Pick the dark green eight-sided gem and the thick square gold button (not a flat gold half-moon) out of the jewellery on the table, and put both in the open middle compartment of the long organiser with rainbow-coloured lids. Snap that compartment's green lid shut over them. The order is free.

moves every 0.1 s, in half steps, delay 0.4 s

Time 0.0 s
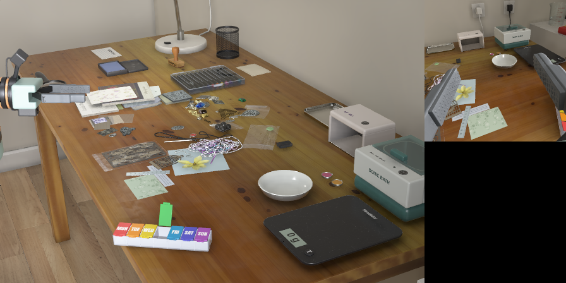C525 R432616548599507508509484402080e362522518

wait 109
R500508500e500508500
R500524500e500524500
R500542500e501544498
R500556500e504558495
R499558502e504560495
R499556502e502558496
R499550502e500552500
R498546499e499548502
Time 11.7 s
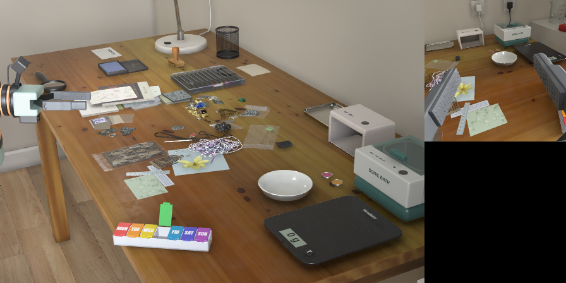C525 R432621548599507508509484402080e362526518

R498546499e499546502
R500544500e498544504
R500534500e495532507
hold
hold
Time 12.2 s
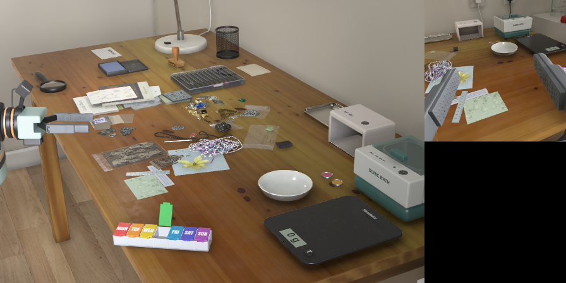C525 R432633548599507508509484402080e363538517

hold
hold
hold
hold
hold
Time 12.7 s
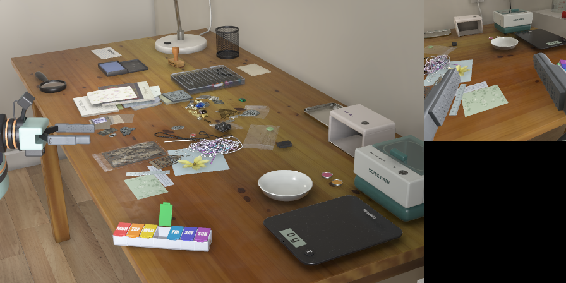C525 R432638548599507508509484402080e362544518

hold
R511488522500492506460
R523478544498482514460
R542468577498474521460
R554468600497470524500
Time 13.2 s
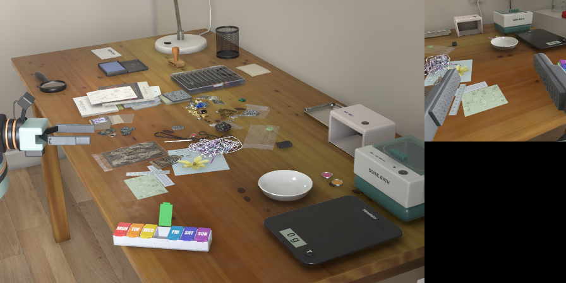C525 R432639548599507508509484402080e362544518

R562472614498468525500
R565478617498470525461
R565486617498472525500
R565490617498472525500
R565492617498474525500e530466570
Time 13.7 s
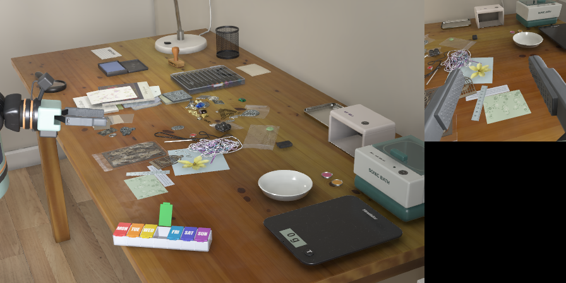C525 R440634561595519523526485404057e366532528

R564496614498476525500e529476561
R564498614498478525500
R565502615498480525500
R565504615498482525500
R564506613497484523500
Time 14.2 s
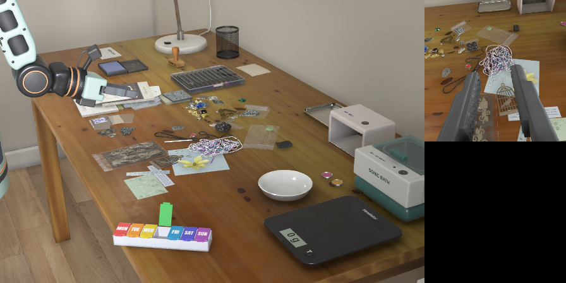C525 R454631587583537542548492413030e374520547

R564510613497486523500e548520535
R563512610495488522500e553528530
R565514611494490521500e556536527
R566516609494492521500e560544527
R566520609492494519500e564552528
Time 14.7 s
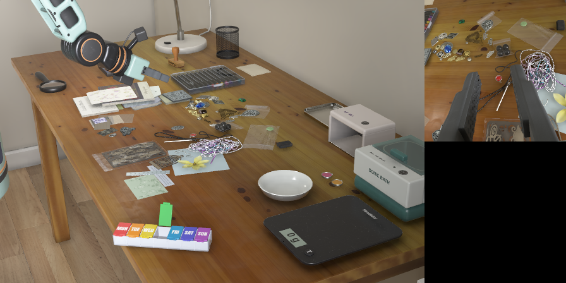C525 R469632612568552552561501421030e383519559

R565522606492496519500e567562525
R565526606489496517500
R566528604489498517500
R566534603487500516500
R564538602486502514500
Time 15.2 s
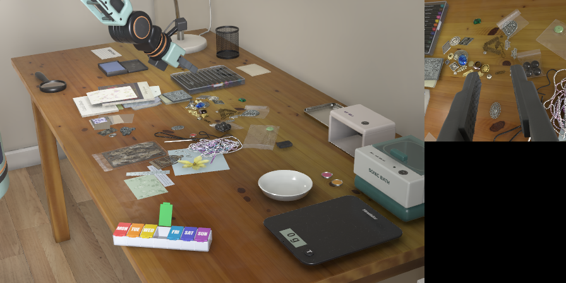C525 R484636637555564554565508425030e396528565

R563546599484502513500
R564552597483502510500
R562560592483502510500
R559566589481502510500
R550570574481502510500
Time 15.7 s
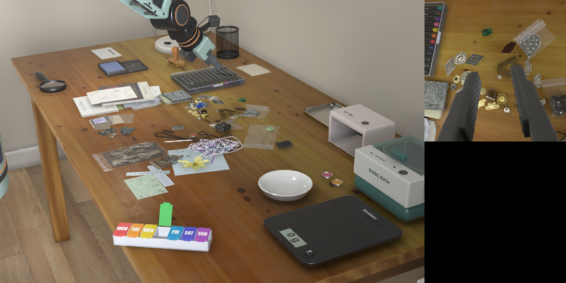C525 R499643660545575548565509425030e412546574

R539568559479502509500
R526556537483502506500
R516542524486502503500
R509524510
hold
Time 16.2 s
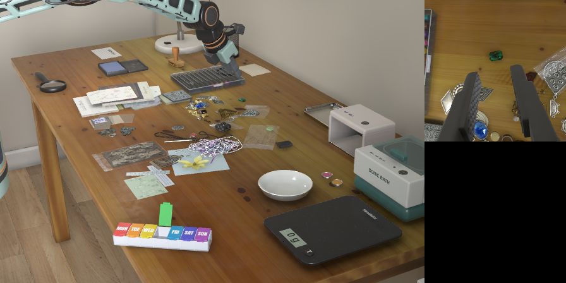C525 R512658679538585536563505423030e424566596

hold
R500498500500500500500
hold
hold
hold
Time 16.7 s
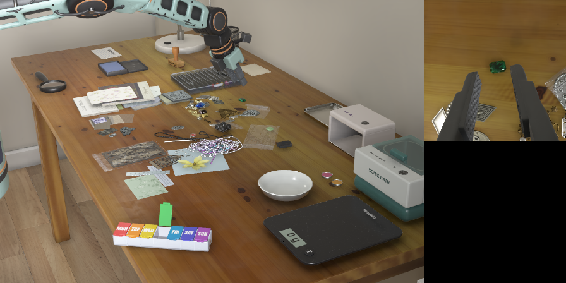C525 R515665683537588529562500422030e426576609

hold
hold
hold
hold
hold
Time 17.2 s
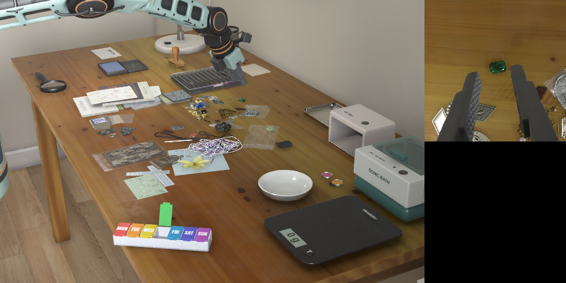C525 R515665683536588529563500422030e426576609

hold
hold
hold
hold
hold
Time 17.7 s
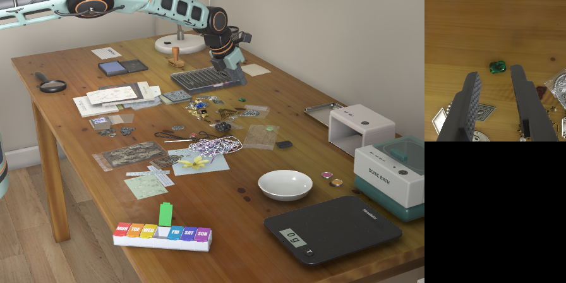C525 R515665683536588529563500422030e426576609

R505514504
R510530508
R511548511
R511552511500498500500
R509548506
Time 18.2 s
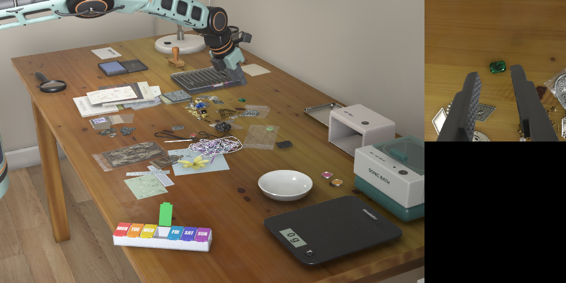C525 R515665683536588529563500422030e426576609

R505540504
R501528503
R499520502
R500516500
R500514500
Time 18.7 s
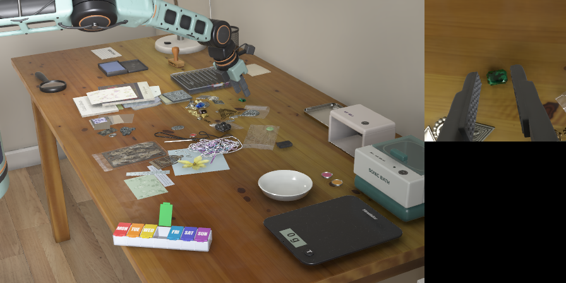C525 R517675685536589529563500423030e426586612

hold
hold
hold
hold
R500510500499500502490
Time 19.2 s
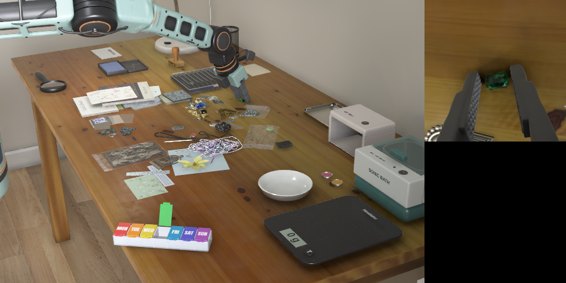C525 R517678685536588530563500423029e427589614

hold
hold
hold
R498508499500500500493
hold
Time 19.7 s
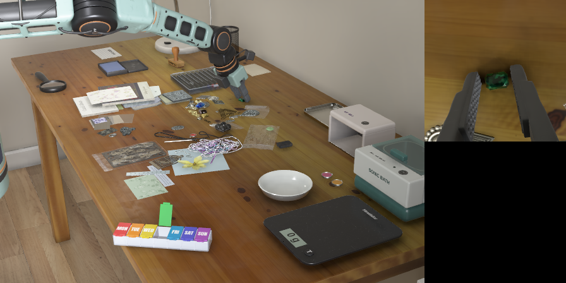C525 R517678685536588530563500423029e427589614

hold
R497498501500500500495
R497486501
R498464499
R499442497e499456493
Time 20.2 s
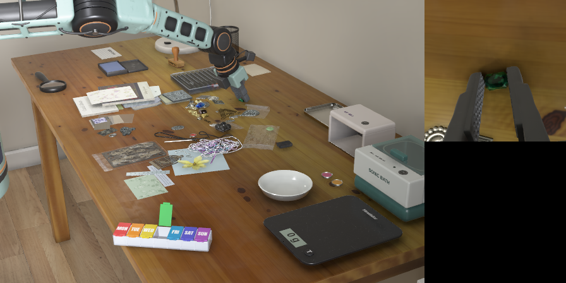C525 R517679685536588530563500423022e427589614

R499434497e496448494
R498440499e496456494
R498458499
hold
hold
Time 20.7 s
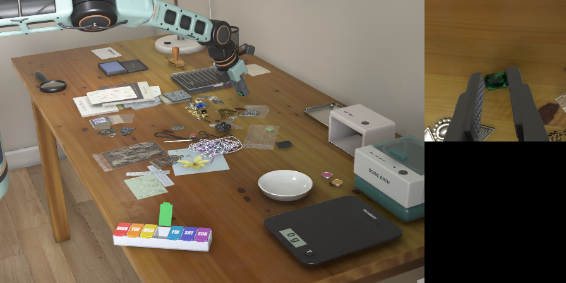C525 R517674685536588530563500422022e426586613

hold
hold
hold
hold
hold
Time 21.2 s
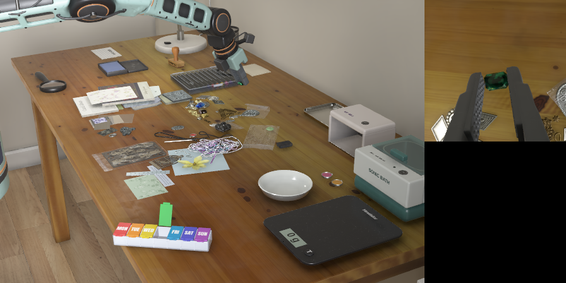C525 R517666685536588529563500423022e426579612

hold
hold
R494484478500508500500
R488466454500514500500
R481450419500520500500
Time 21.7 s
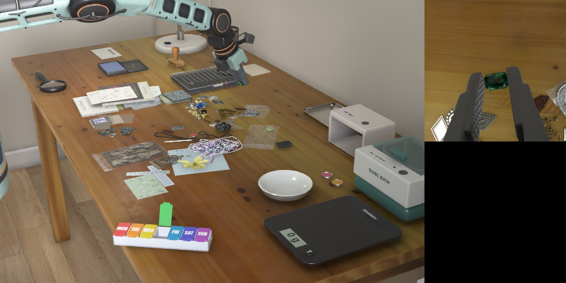C525 R517666685536588530563500423022e426580612

R474446394499524502500
R470454378499526502500
R467458368499526502500
R468466366499526502500
R468472366499526502500
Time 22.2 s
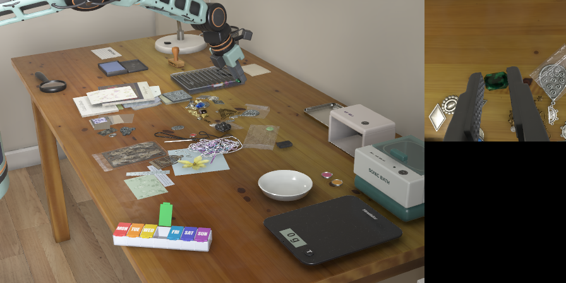C525 R515660676539588526556500417022e425571607

R466476365499526502500e459424447
R466478365499526502500
R465482363499526502500
R465484363499526502500
R465488363500524500500
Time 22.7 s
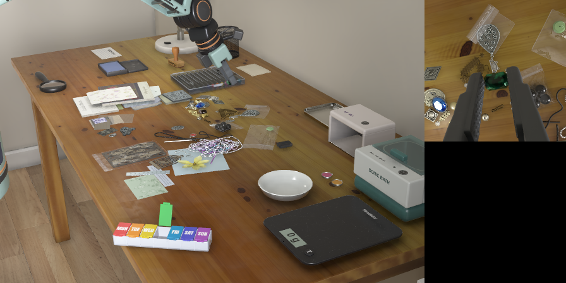C525 R508652647543589518539500408022e418551590

R467488364500524500500
R467492364500526500500
R466492365499526502500
R464496365499526502500
R464496365499526502500
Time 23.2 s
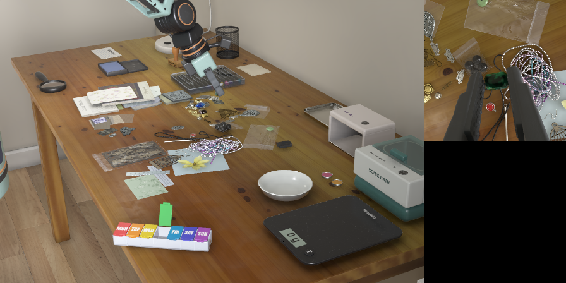C525 R500649617545589509520500402022e408537579

R463500362499526502500
R465500363500526500500
R465502363500526500500e469486464
R465504363500526500500
R464504365500526500500
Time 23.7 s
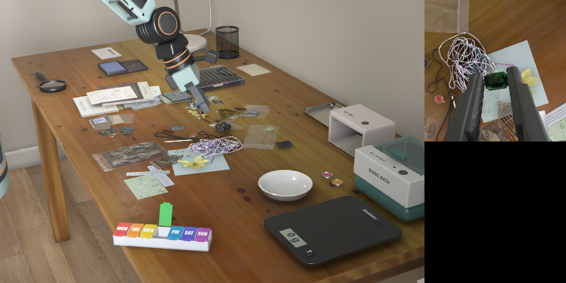C525 R492648586545589500500500400022e399529569

R463508364499526502500
R463510362499526502500
R464512365499524502500
R464516365498526499500
R464518365498526499500
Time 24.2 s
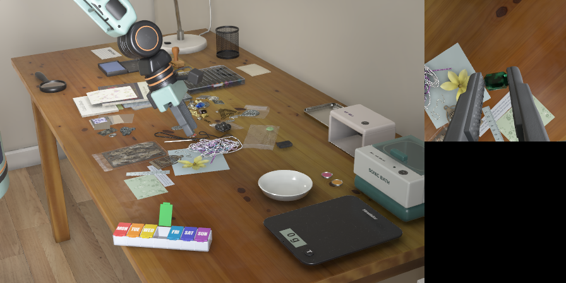C525 R484648556544589492480501402022e392527560

R464524366500526500500
R465528369500526500500
R466530381500526500500
R473532401500524500500
R480528427500520500500
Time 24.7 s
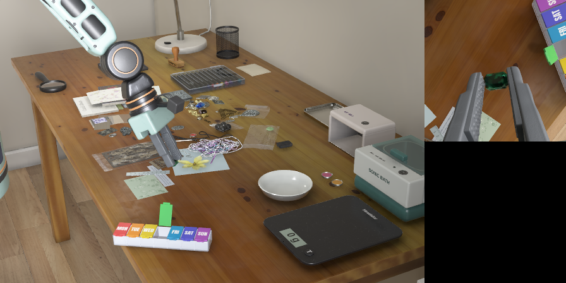C525 R476652526541589483461500408022e387529549

R484524448500516500500
R492514473
hold
hold
hold
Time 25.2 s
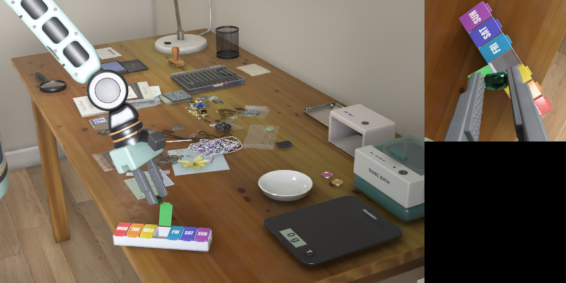C525 R470659503537590476446500416022e385536539

hold
hold
hold
hold
hold
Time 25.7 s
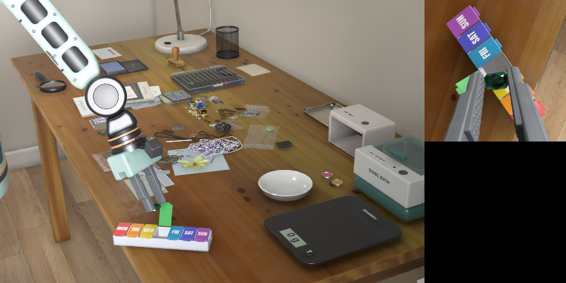C525 R469660501537590475443500418022e385538538

hold
hold
hold
hold
hold
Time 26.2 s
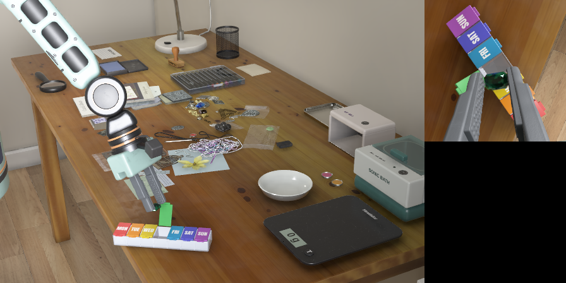C525 R469660501537590475443500418022e385538538

hold
hold
hold
R508520497500486500500
R515540495500470500500
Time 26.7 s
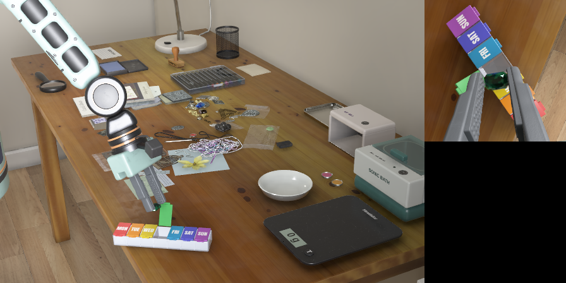C525 R469660501537590475443500418022e385538538

R516556493500464500500
R512552496501468498500
R506538500501480498500
R502528501
R499516502
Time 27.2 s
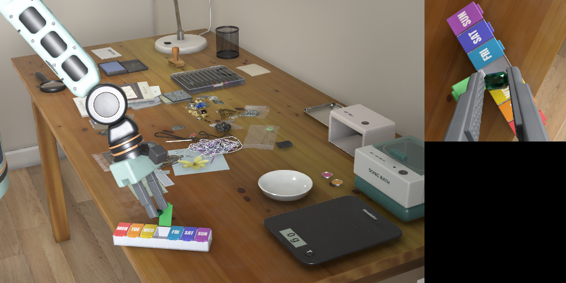C525 R471665500538590479452500412022e384541534

R499508502
hold
R500502500500500500510
R500500500500500500504
hold
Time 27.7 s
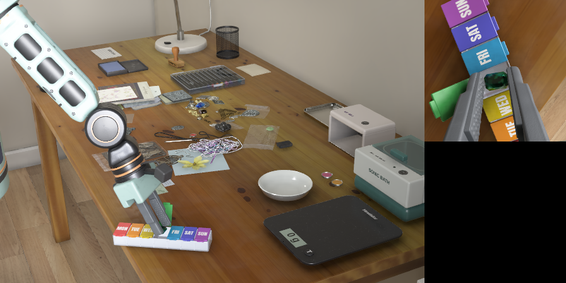C525 R472672500541590484463501407022e382551526

hold
hold
hold
hold
hold
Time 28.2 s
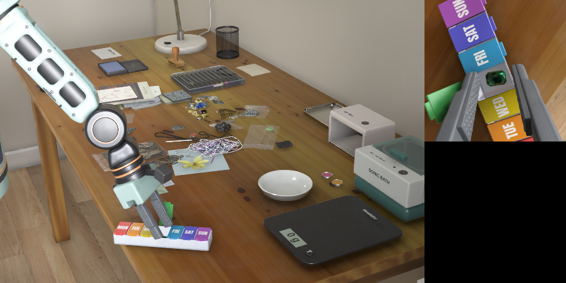C525 R472672500541590484463501407032e383551526

hold
hold
hold
hold
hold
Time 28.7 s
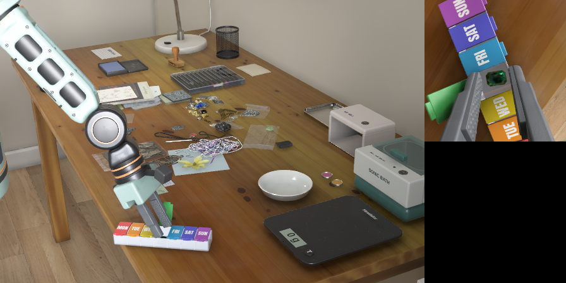C525 R472672500541590484463501407026e383551526

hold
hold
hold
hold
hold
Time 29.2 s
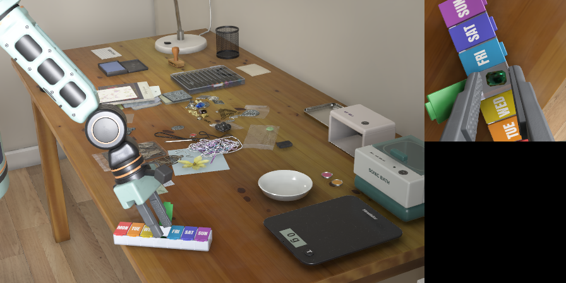C525 R472672500541590484463501407026e383551526

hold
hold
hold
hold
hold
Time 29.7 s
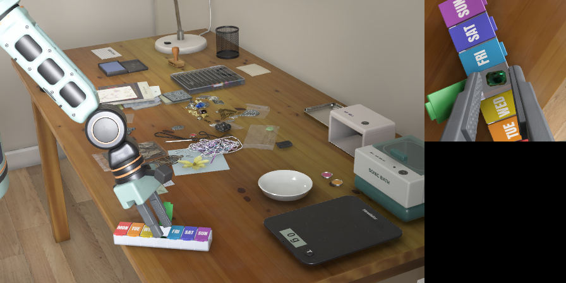C525 R472672500541590484463501407026e383551526

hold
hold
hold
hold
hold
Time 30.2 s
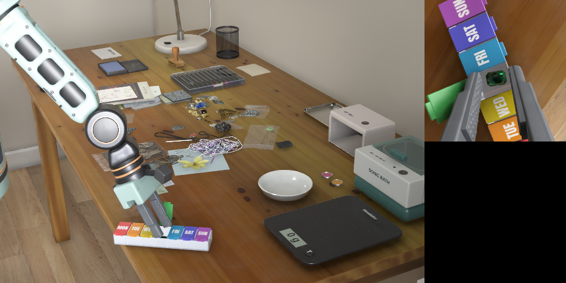C525 R472672500541590484463501407026e383551526

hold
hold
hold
R500496500
R500476500
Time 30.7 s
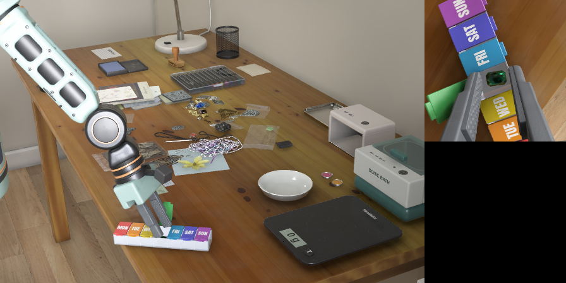C525 R472672500541590484463501407026e383551526

R500452504
R500432522500504500500e492446529
R502428544500508500500e506430554
R509434579500512500500e528420585
R512446604499516502500e540422605
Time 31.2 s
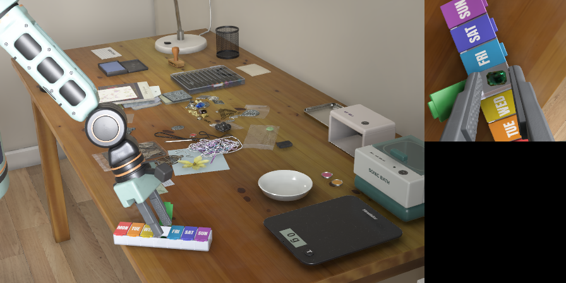C525 R472670500541590484463501407026e382550526

R511458621499516502500
R512468630499516502503
R512476630500516500503
R511480632500516500503
R511486632500516500503
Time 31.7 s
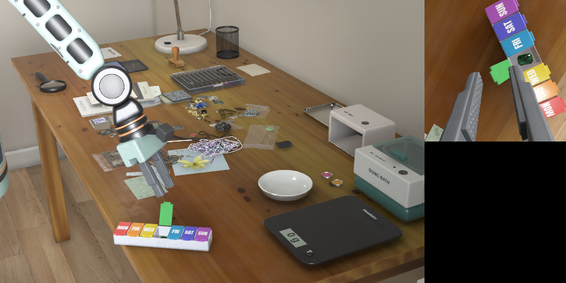C525 R473657514540590481456500410026e385536539

R511488632500518500500
R511492632500518500500
R513494633500516500500
R511496632499516502500
R511498632499516502500
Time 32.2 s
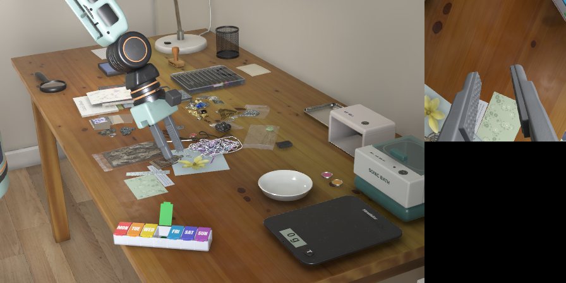C525 R476652543537590476445500416029e395525567

R512500635500516500500e513508596
R512502635500516500500
R513504633500516500500
R511506632500516500500
R511508632500516500500
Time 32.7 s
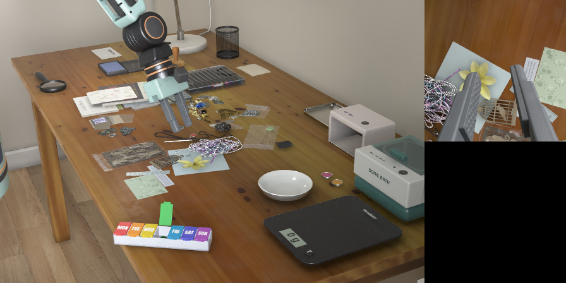C525 R479651573533590471435500424029e399523591

R510510634500516500500
R513512633500516500500
R511516632500516500500
R511516632500516500500
R511520632500516500500
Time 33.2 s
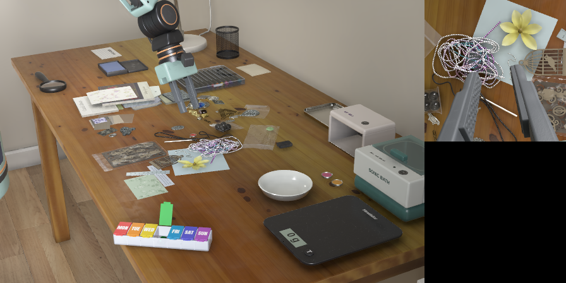C525 R482652602530590467426500433029e402527610

R512526630500516500500
R512530626500516500500e515566575
R510532614500516500500
R508532598501516498500
R506530571501514498500
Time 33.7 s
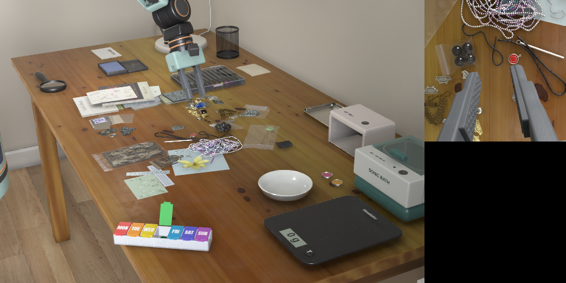C525 R485656631525590464418500443029e406536625

R504524549501510498500
R500514526500506500500
hold
hold
R500498500
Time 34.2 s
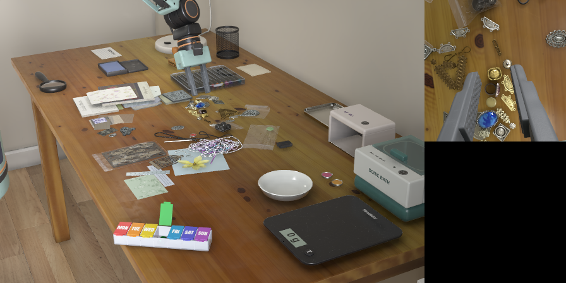C525 R487663654521590461412500453029e409550639

hold
hold
hold
hold
R500498500
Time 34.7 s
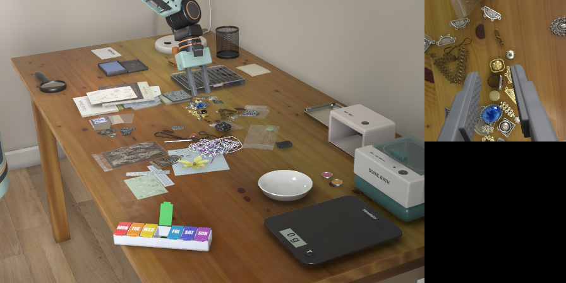C525 R487664656520590461411500455029e410554641

hold
hold
hold
hold
hold
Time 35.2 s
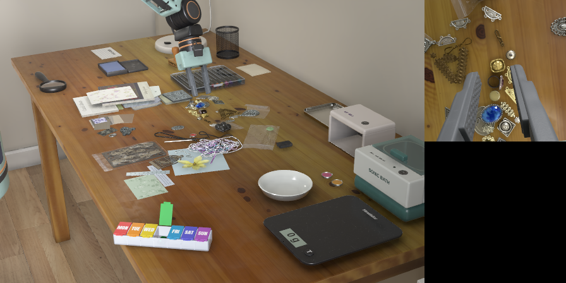C525 R487664656520590461411500455029e410554641

hold
hold
hold
hold
hold
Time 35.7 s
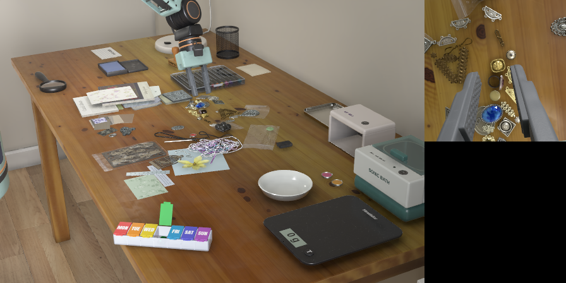C525 R487664656520590461411500455029e410554641

hold
hold
R503514493500498500500
R505532487500496500500
R509550484500494500500
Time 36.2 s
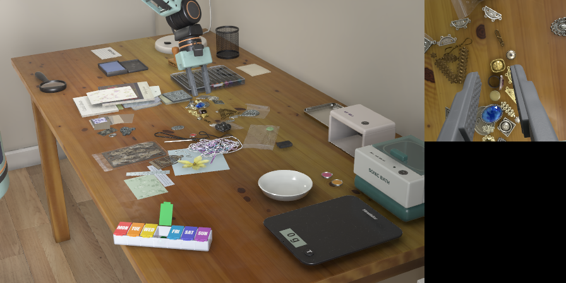C525 R487664656520590461411500455029e410554641

R508554486
R506548490500496500500
R502542494500496500500
R501530498
R500524500
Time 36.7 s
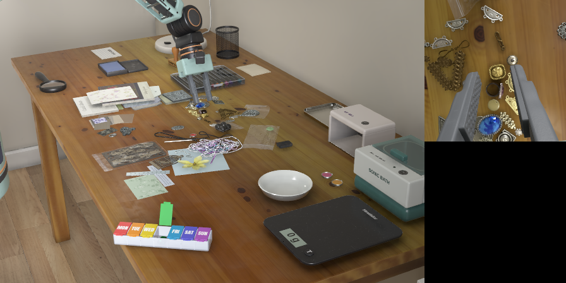C525 R488670654521590461412500453029e411556641

R500516500
R500512500
R500508500
hold
hold
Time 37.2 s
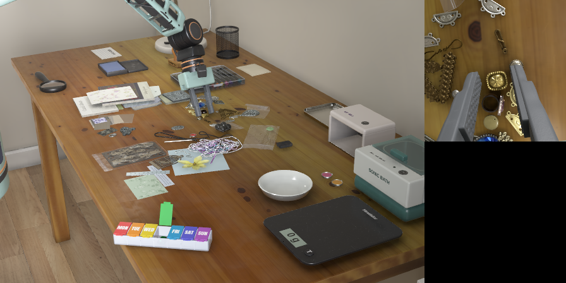C525 R489678653522590462413500451029e413562641

hold
hold
R500508500502500501490
R500508500502500501490
R500508500500500500490
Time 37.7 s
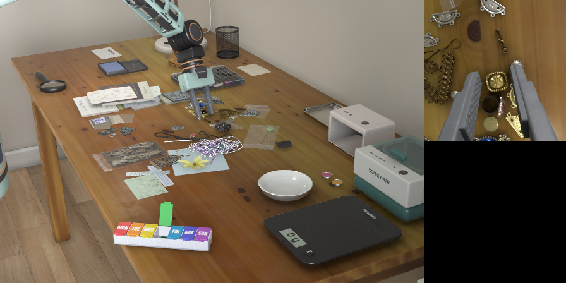C525 R489678653522590461413500451029e414563641

hold
hold
R500504500500500500495
hold
hold
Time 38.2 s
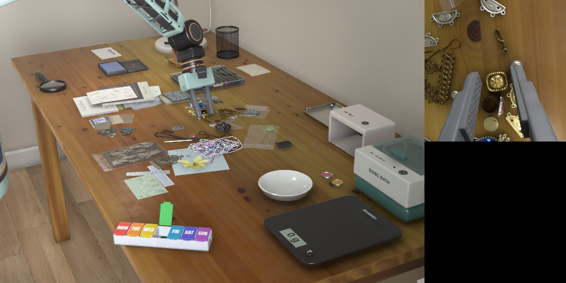C525 R489679653522590462413500451023e414563641

R498500499
R498488499
R498472499
R500448500
R499436502
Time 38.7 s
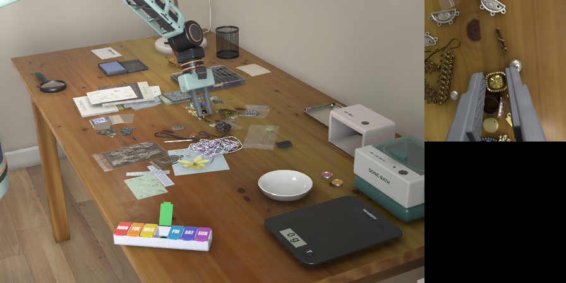C525 R489679653522590461413500451020e414563641

R499438502
R499450502
R498472499
hold
hold
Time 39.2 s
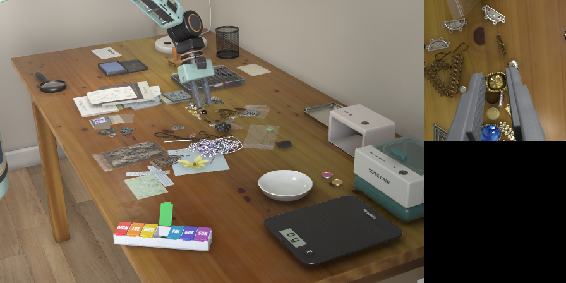C525 R489671653522590461413500451020e412558640

hold
hold
hold
hold
R500498500
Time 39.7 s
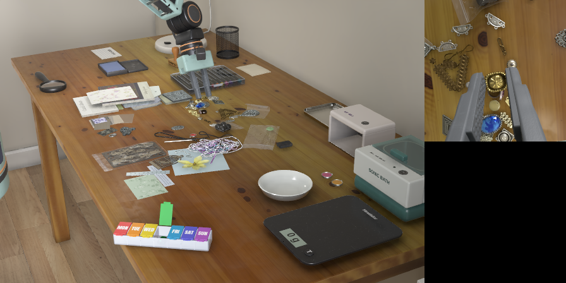C525 R489666653522590461413500451020e411554639

hold
hold
R499488487500496500500e493482495
R496472468500490500500e488460482
R493454437500486500500e483434463
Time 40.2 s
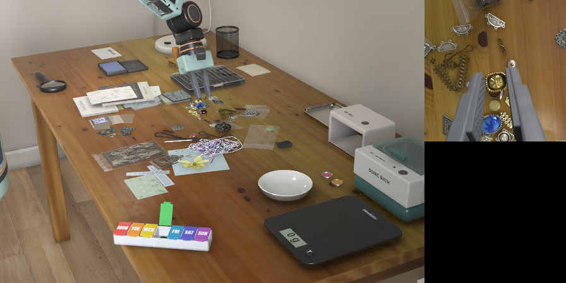C525 R489666653522590461413500451020e411554639

R490446407502482501500e478420442
R488448385502482501500e477416430
R486454376500480500500
R485462373500480500500
R485468373500480500500
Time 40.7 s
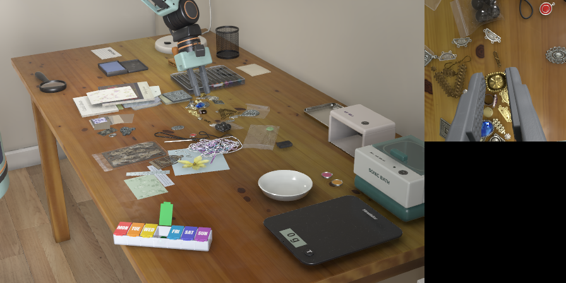C525 R488661646524590463416500446020e409548636

R485474371500480500500
R485478371500480500500
R485482371500480500500
R486486369500482500500
R484488368500482500500
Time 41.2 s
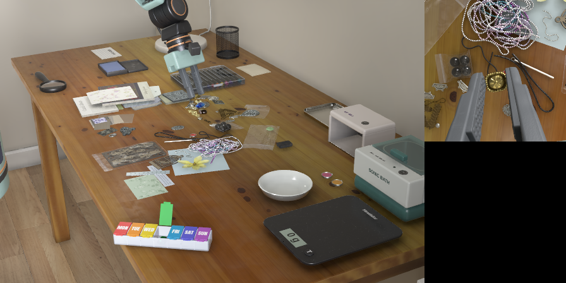C525 R485652619530590468425500433020e404532621

R484492368500480500500
R484494368500480500500
R484496368500480500500
R485498371500480500500
R484500368498480499500
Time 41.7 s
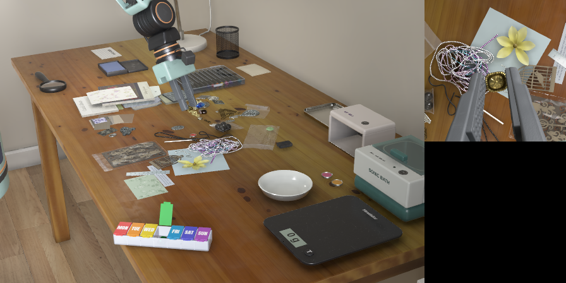C525 R482649590534590472436500423020e400523603

R484502370500480500500
R485504371500480500500
R486506369500480500500
R484510368500480500500
R484514370501480498500
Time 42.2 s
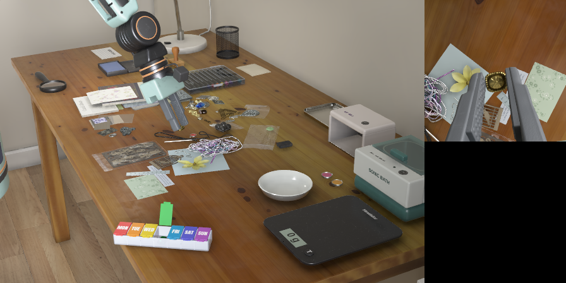C525 R478648561538590477449500414020e396521583

R484518370501480498500
R484522370501480498500
R485528373500480500500
R485532382500480500500
R487534400500480500500
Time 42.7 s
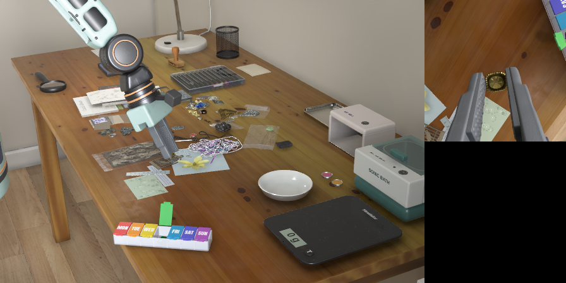C525 R475651532541590484463500407020e388526554

R492532425499484497500
R495528448499486497500
R497518471
R498510488
Re504500502
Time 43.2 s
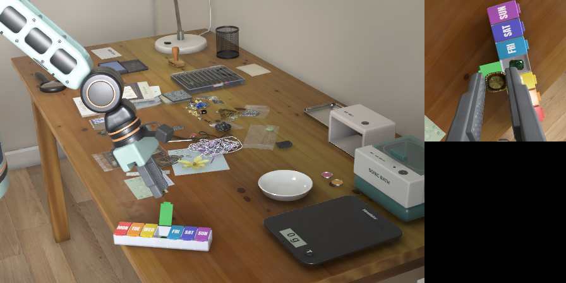C525 R472657506543590490477500403020e374542526

hold
hold
hold
hold
hold
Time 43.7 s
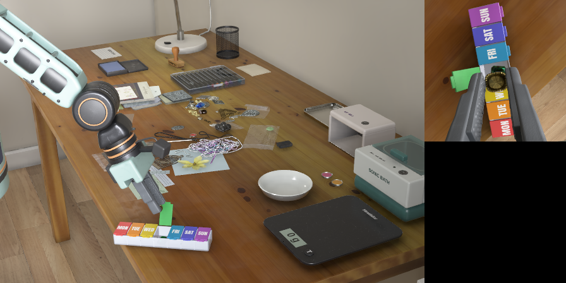C525 R471661501544589492482500402020e370549519

hold
hold
hold
hold
hold
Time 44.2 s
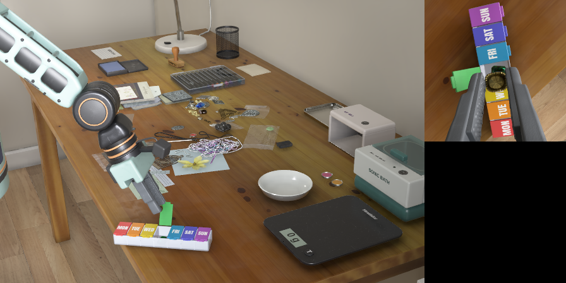C525 R471661501544589492482500402020e371549519

hold
hold
hold
R504520500
R506542500
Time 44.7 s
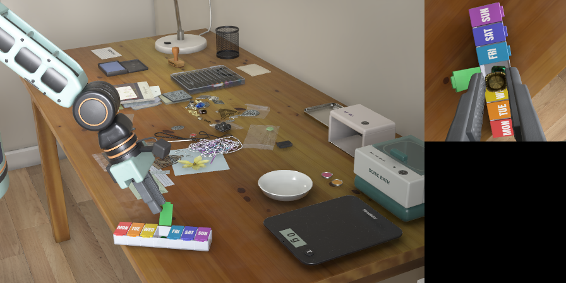C525 R471661501544589492482500402020e371549519

R506558500
R504552500
R503538499
R501528498
R498518499
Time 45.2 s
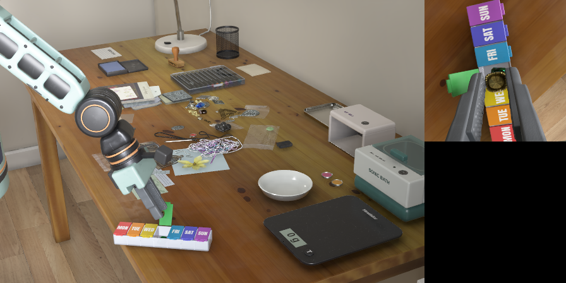C525 R472665501544589492482500402020e372551519

hold
R501502503
R501500503499500502510
R500500500499500502504
R500498500
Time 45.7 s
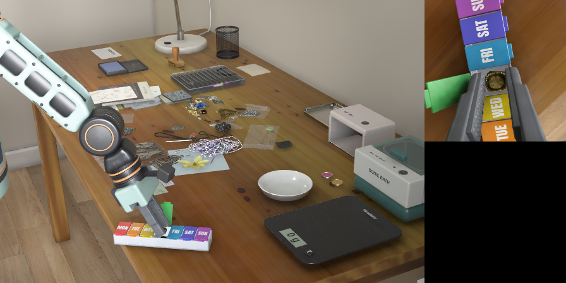C525 R472673501544589492482500402020e376556519

hold
hold
hold
hold
hold
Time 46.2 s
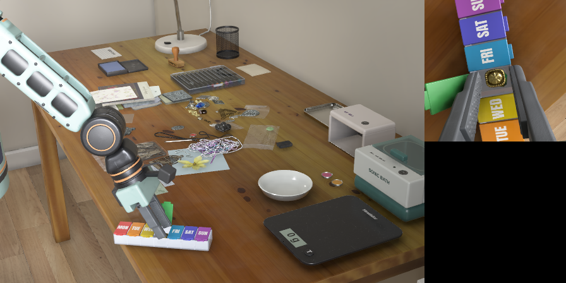C525 R472673501543590492482500402028e376557519

hold
hold
hold
hold
hold
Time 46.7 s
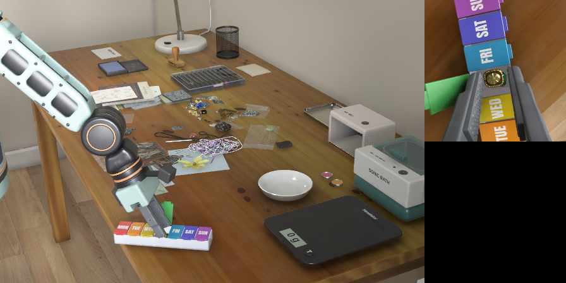C525 R472673501543590492482500402024e376556519

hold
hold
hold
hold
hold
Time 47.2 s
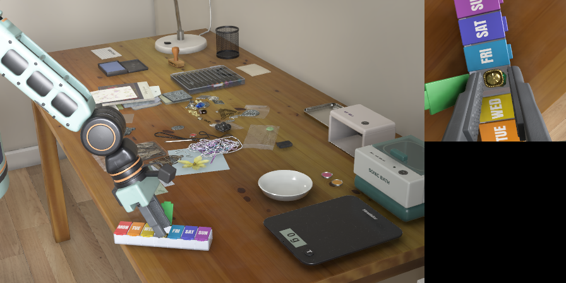C525 R472673501543590492482500402024e376556519

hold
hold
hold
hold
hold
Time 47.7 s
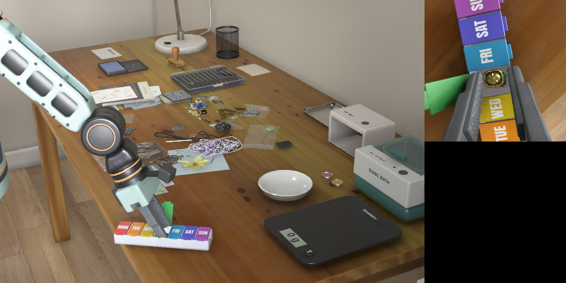C525 R472673501543590492482500402024e376556519

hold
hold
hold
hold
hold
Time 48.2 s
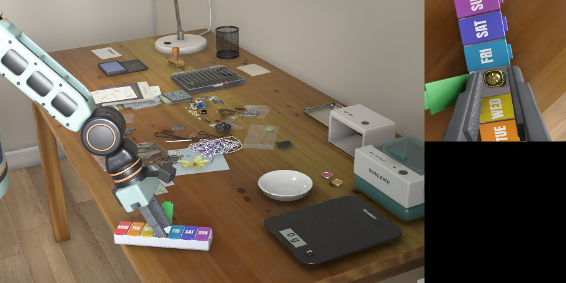C525 R472673501543590492482500402024e376556519

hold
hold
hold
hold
R500478500
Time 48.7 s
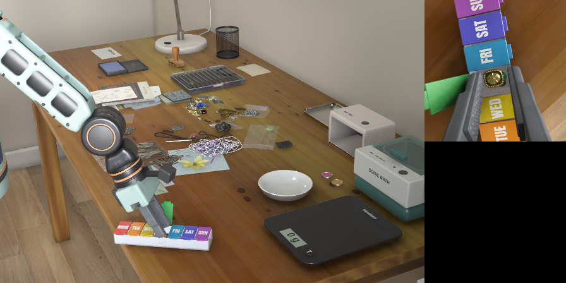C525 R472673501543590492482500402024e376556519

R501458503500500500476
R508444518
R513450538
R518462557
R516474567
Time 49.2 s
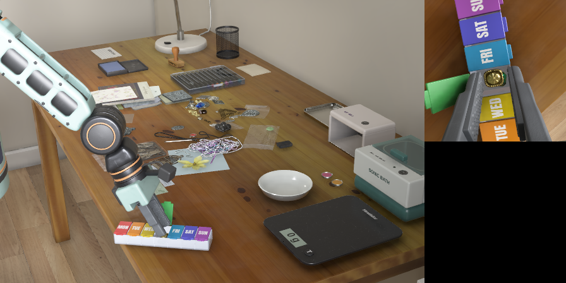C525 R472671501543590492482500402024e376556519

R514494572
R512512567
R508532551e542494539
R505538526e535508525
R500530500e516516502
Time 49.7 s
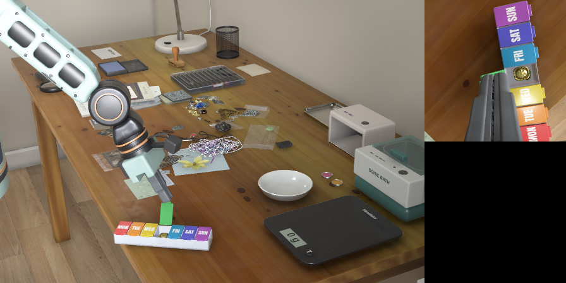C525 R475663509543590492482500402000e377548524

R496516479e496518483
R492498462e477514471
R490490455e469516466
R492490451e467518465
R492494451e468522463
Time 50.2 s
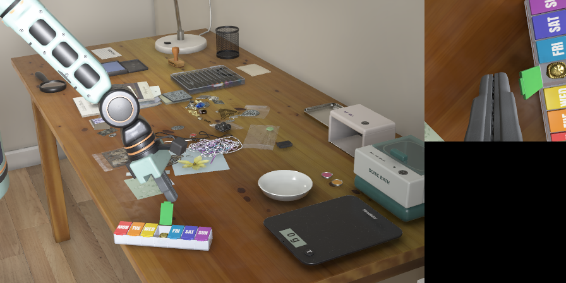C525 R477669518543590492482500402000e385546531

R492508451e477528467
R493518454e482534469
R491526459e488532476
R494528467e493532480
R496526479e498524488
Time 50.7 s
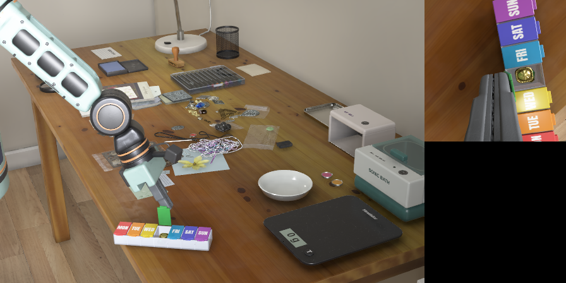C525 R475667508543590492482500402000e379550524

R498524488e501520492
R500520496e505514498
R500516500e505512498
R500516500e504510500
Re504508500
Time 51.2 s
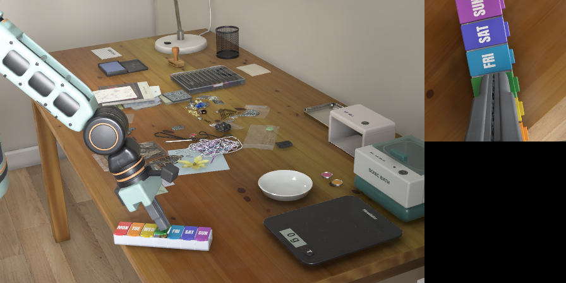C525 R474673501543590492482500402000e377557519

hold
hold
hold
hold
hold
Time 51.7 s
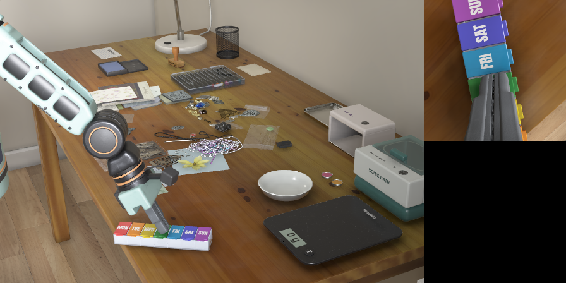C525 R474674501544590492482500402000e377559518

R498494499
R498472499
R491436501
R483406504501500498540
R472392504500500500540
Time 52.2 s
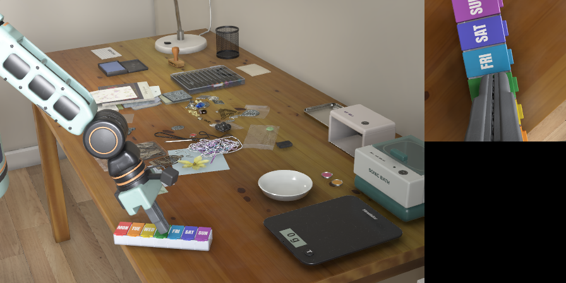C525 R474674501544590492482500402000e377559518

R465392505500500500540e443424512
R467406506500498500540e449434514
R471426508500498500540
R481460505502500501540
R490482503502500501540
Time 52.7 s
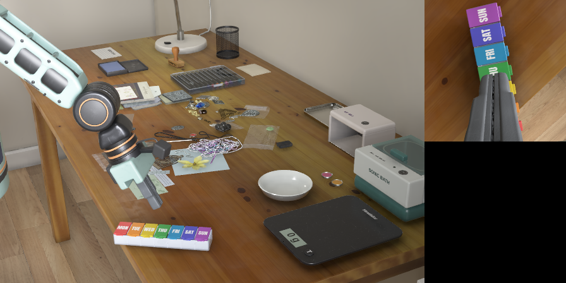C525 R470658501544590492482500402000e370550519

R497496501500500500531
R501498498500500500500
R500498500
hold
hold
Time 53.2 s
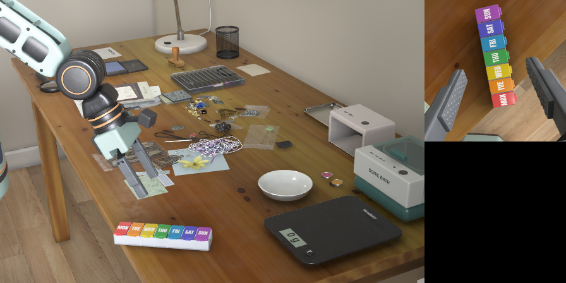C525 R466646502544590492482500402075e362539521

hold
hold
hold
hold
hold
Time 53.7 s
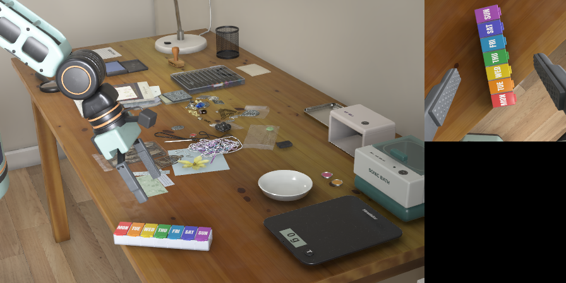C525 R466646502544590492482500402080e362539521

hold
hold
hold
hold
hold
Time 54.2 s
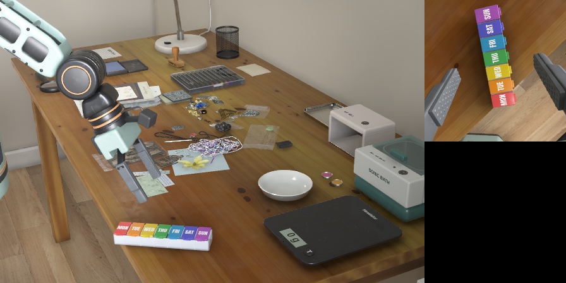C525 R466646502544590492482500402080e362539521

hold
hold
hold
hold
hold
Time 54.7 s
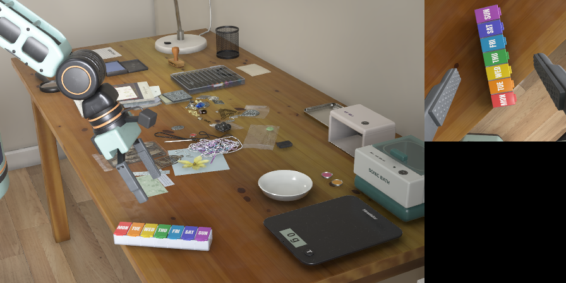C525 R466646502544590492482500402080e362539521

hold
hold
hold
hold
hold
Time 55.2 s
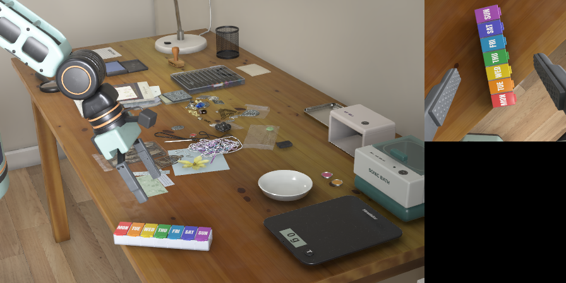C525 R466646502544590492482500402080e362539521

hold
hold
hold
hold
hold
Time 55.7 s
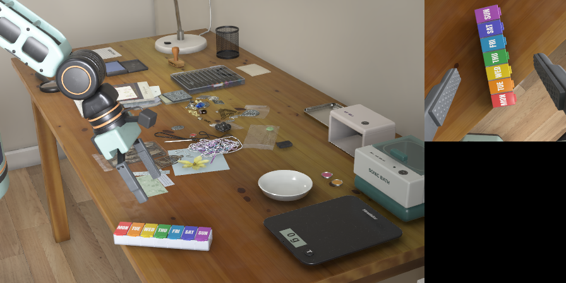C525 R466646502544590492482500402080e362539521

hold
hold
hold
hold
hold
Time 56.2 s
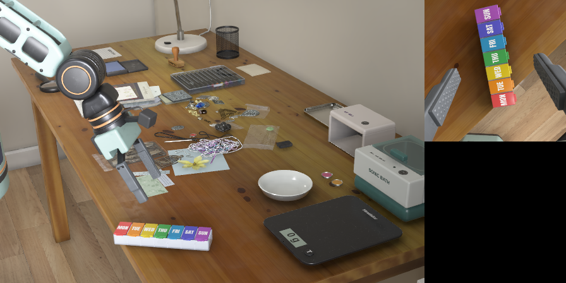C525 R466646502544590492482500402080e362539521

hold
hold
hold
hold
hold
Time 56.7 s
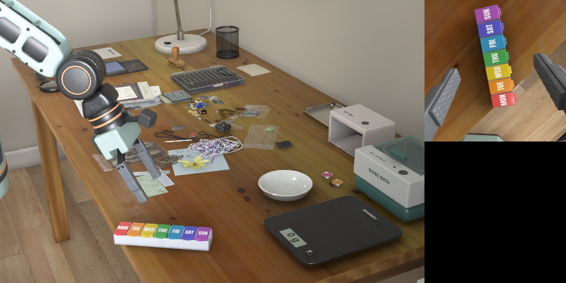C525 R466646502544590492482500402080e362539521

hold
hold
hold
hold
hold
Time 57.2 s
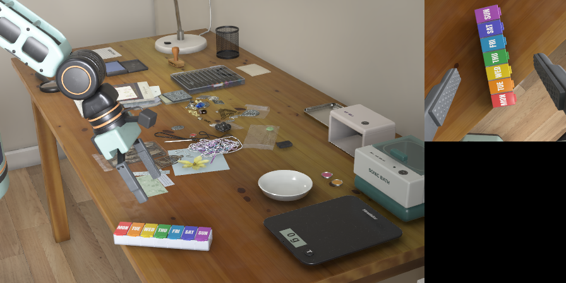C525 R466646502544590492482500402080e362539521

hold
hold
hold
hold
hold
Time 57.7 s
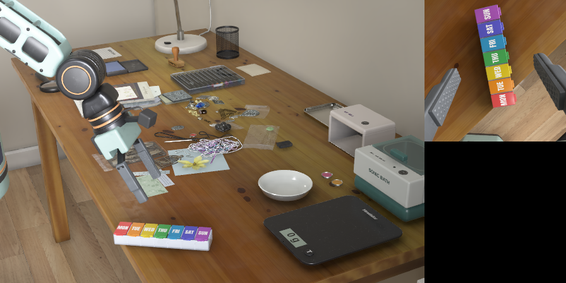C525 R466646502544590492482500402080e362539521

hold
hold
hold
hold
hold
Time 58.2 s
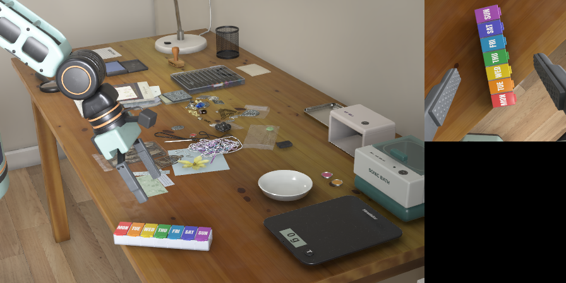C525 R466646502544590492482500402080e362539521

hold
hold
hold
hold
hold
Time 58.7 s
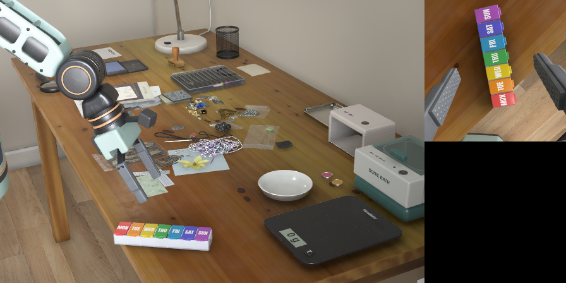C525 R466646502544590492482500402080e362539521

hold
hold
hold
hold
hold
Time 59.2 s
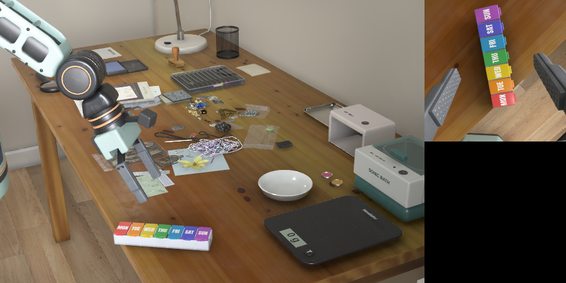C525 R466646502544590492482500402080e362539521

done
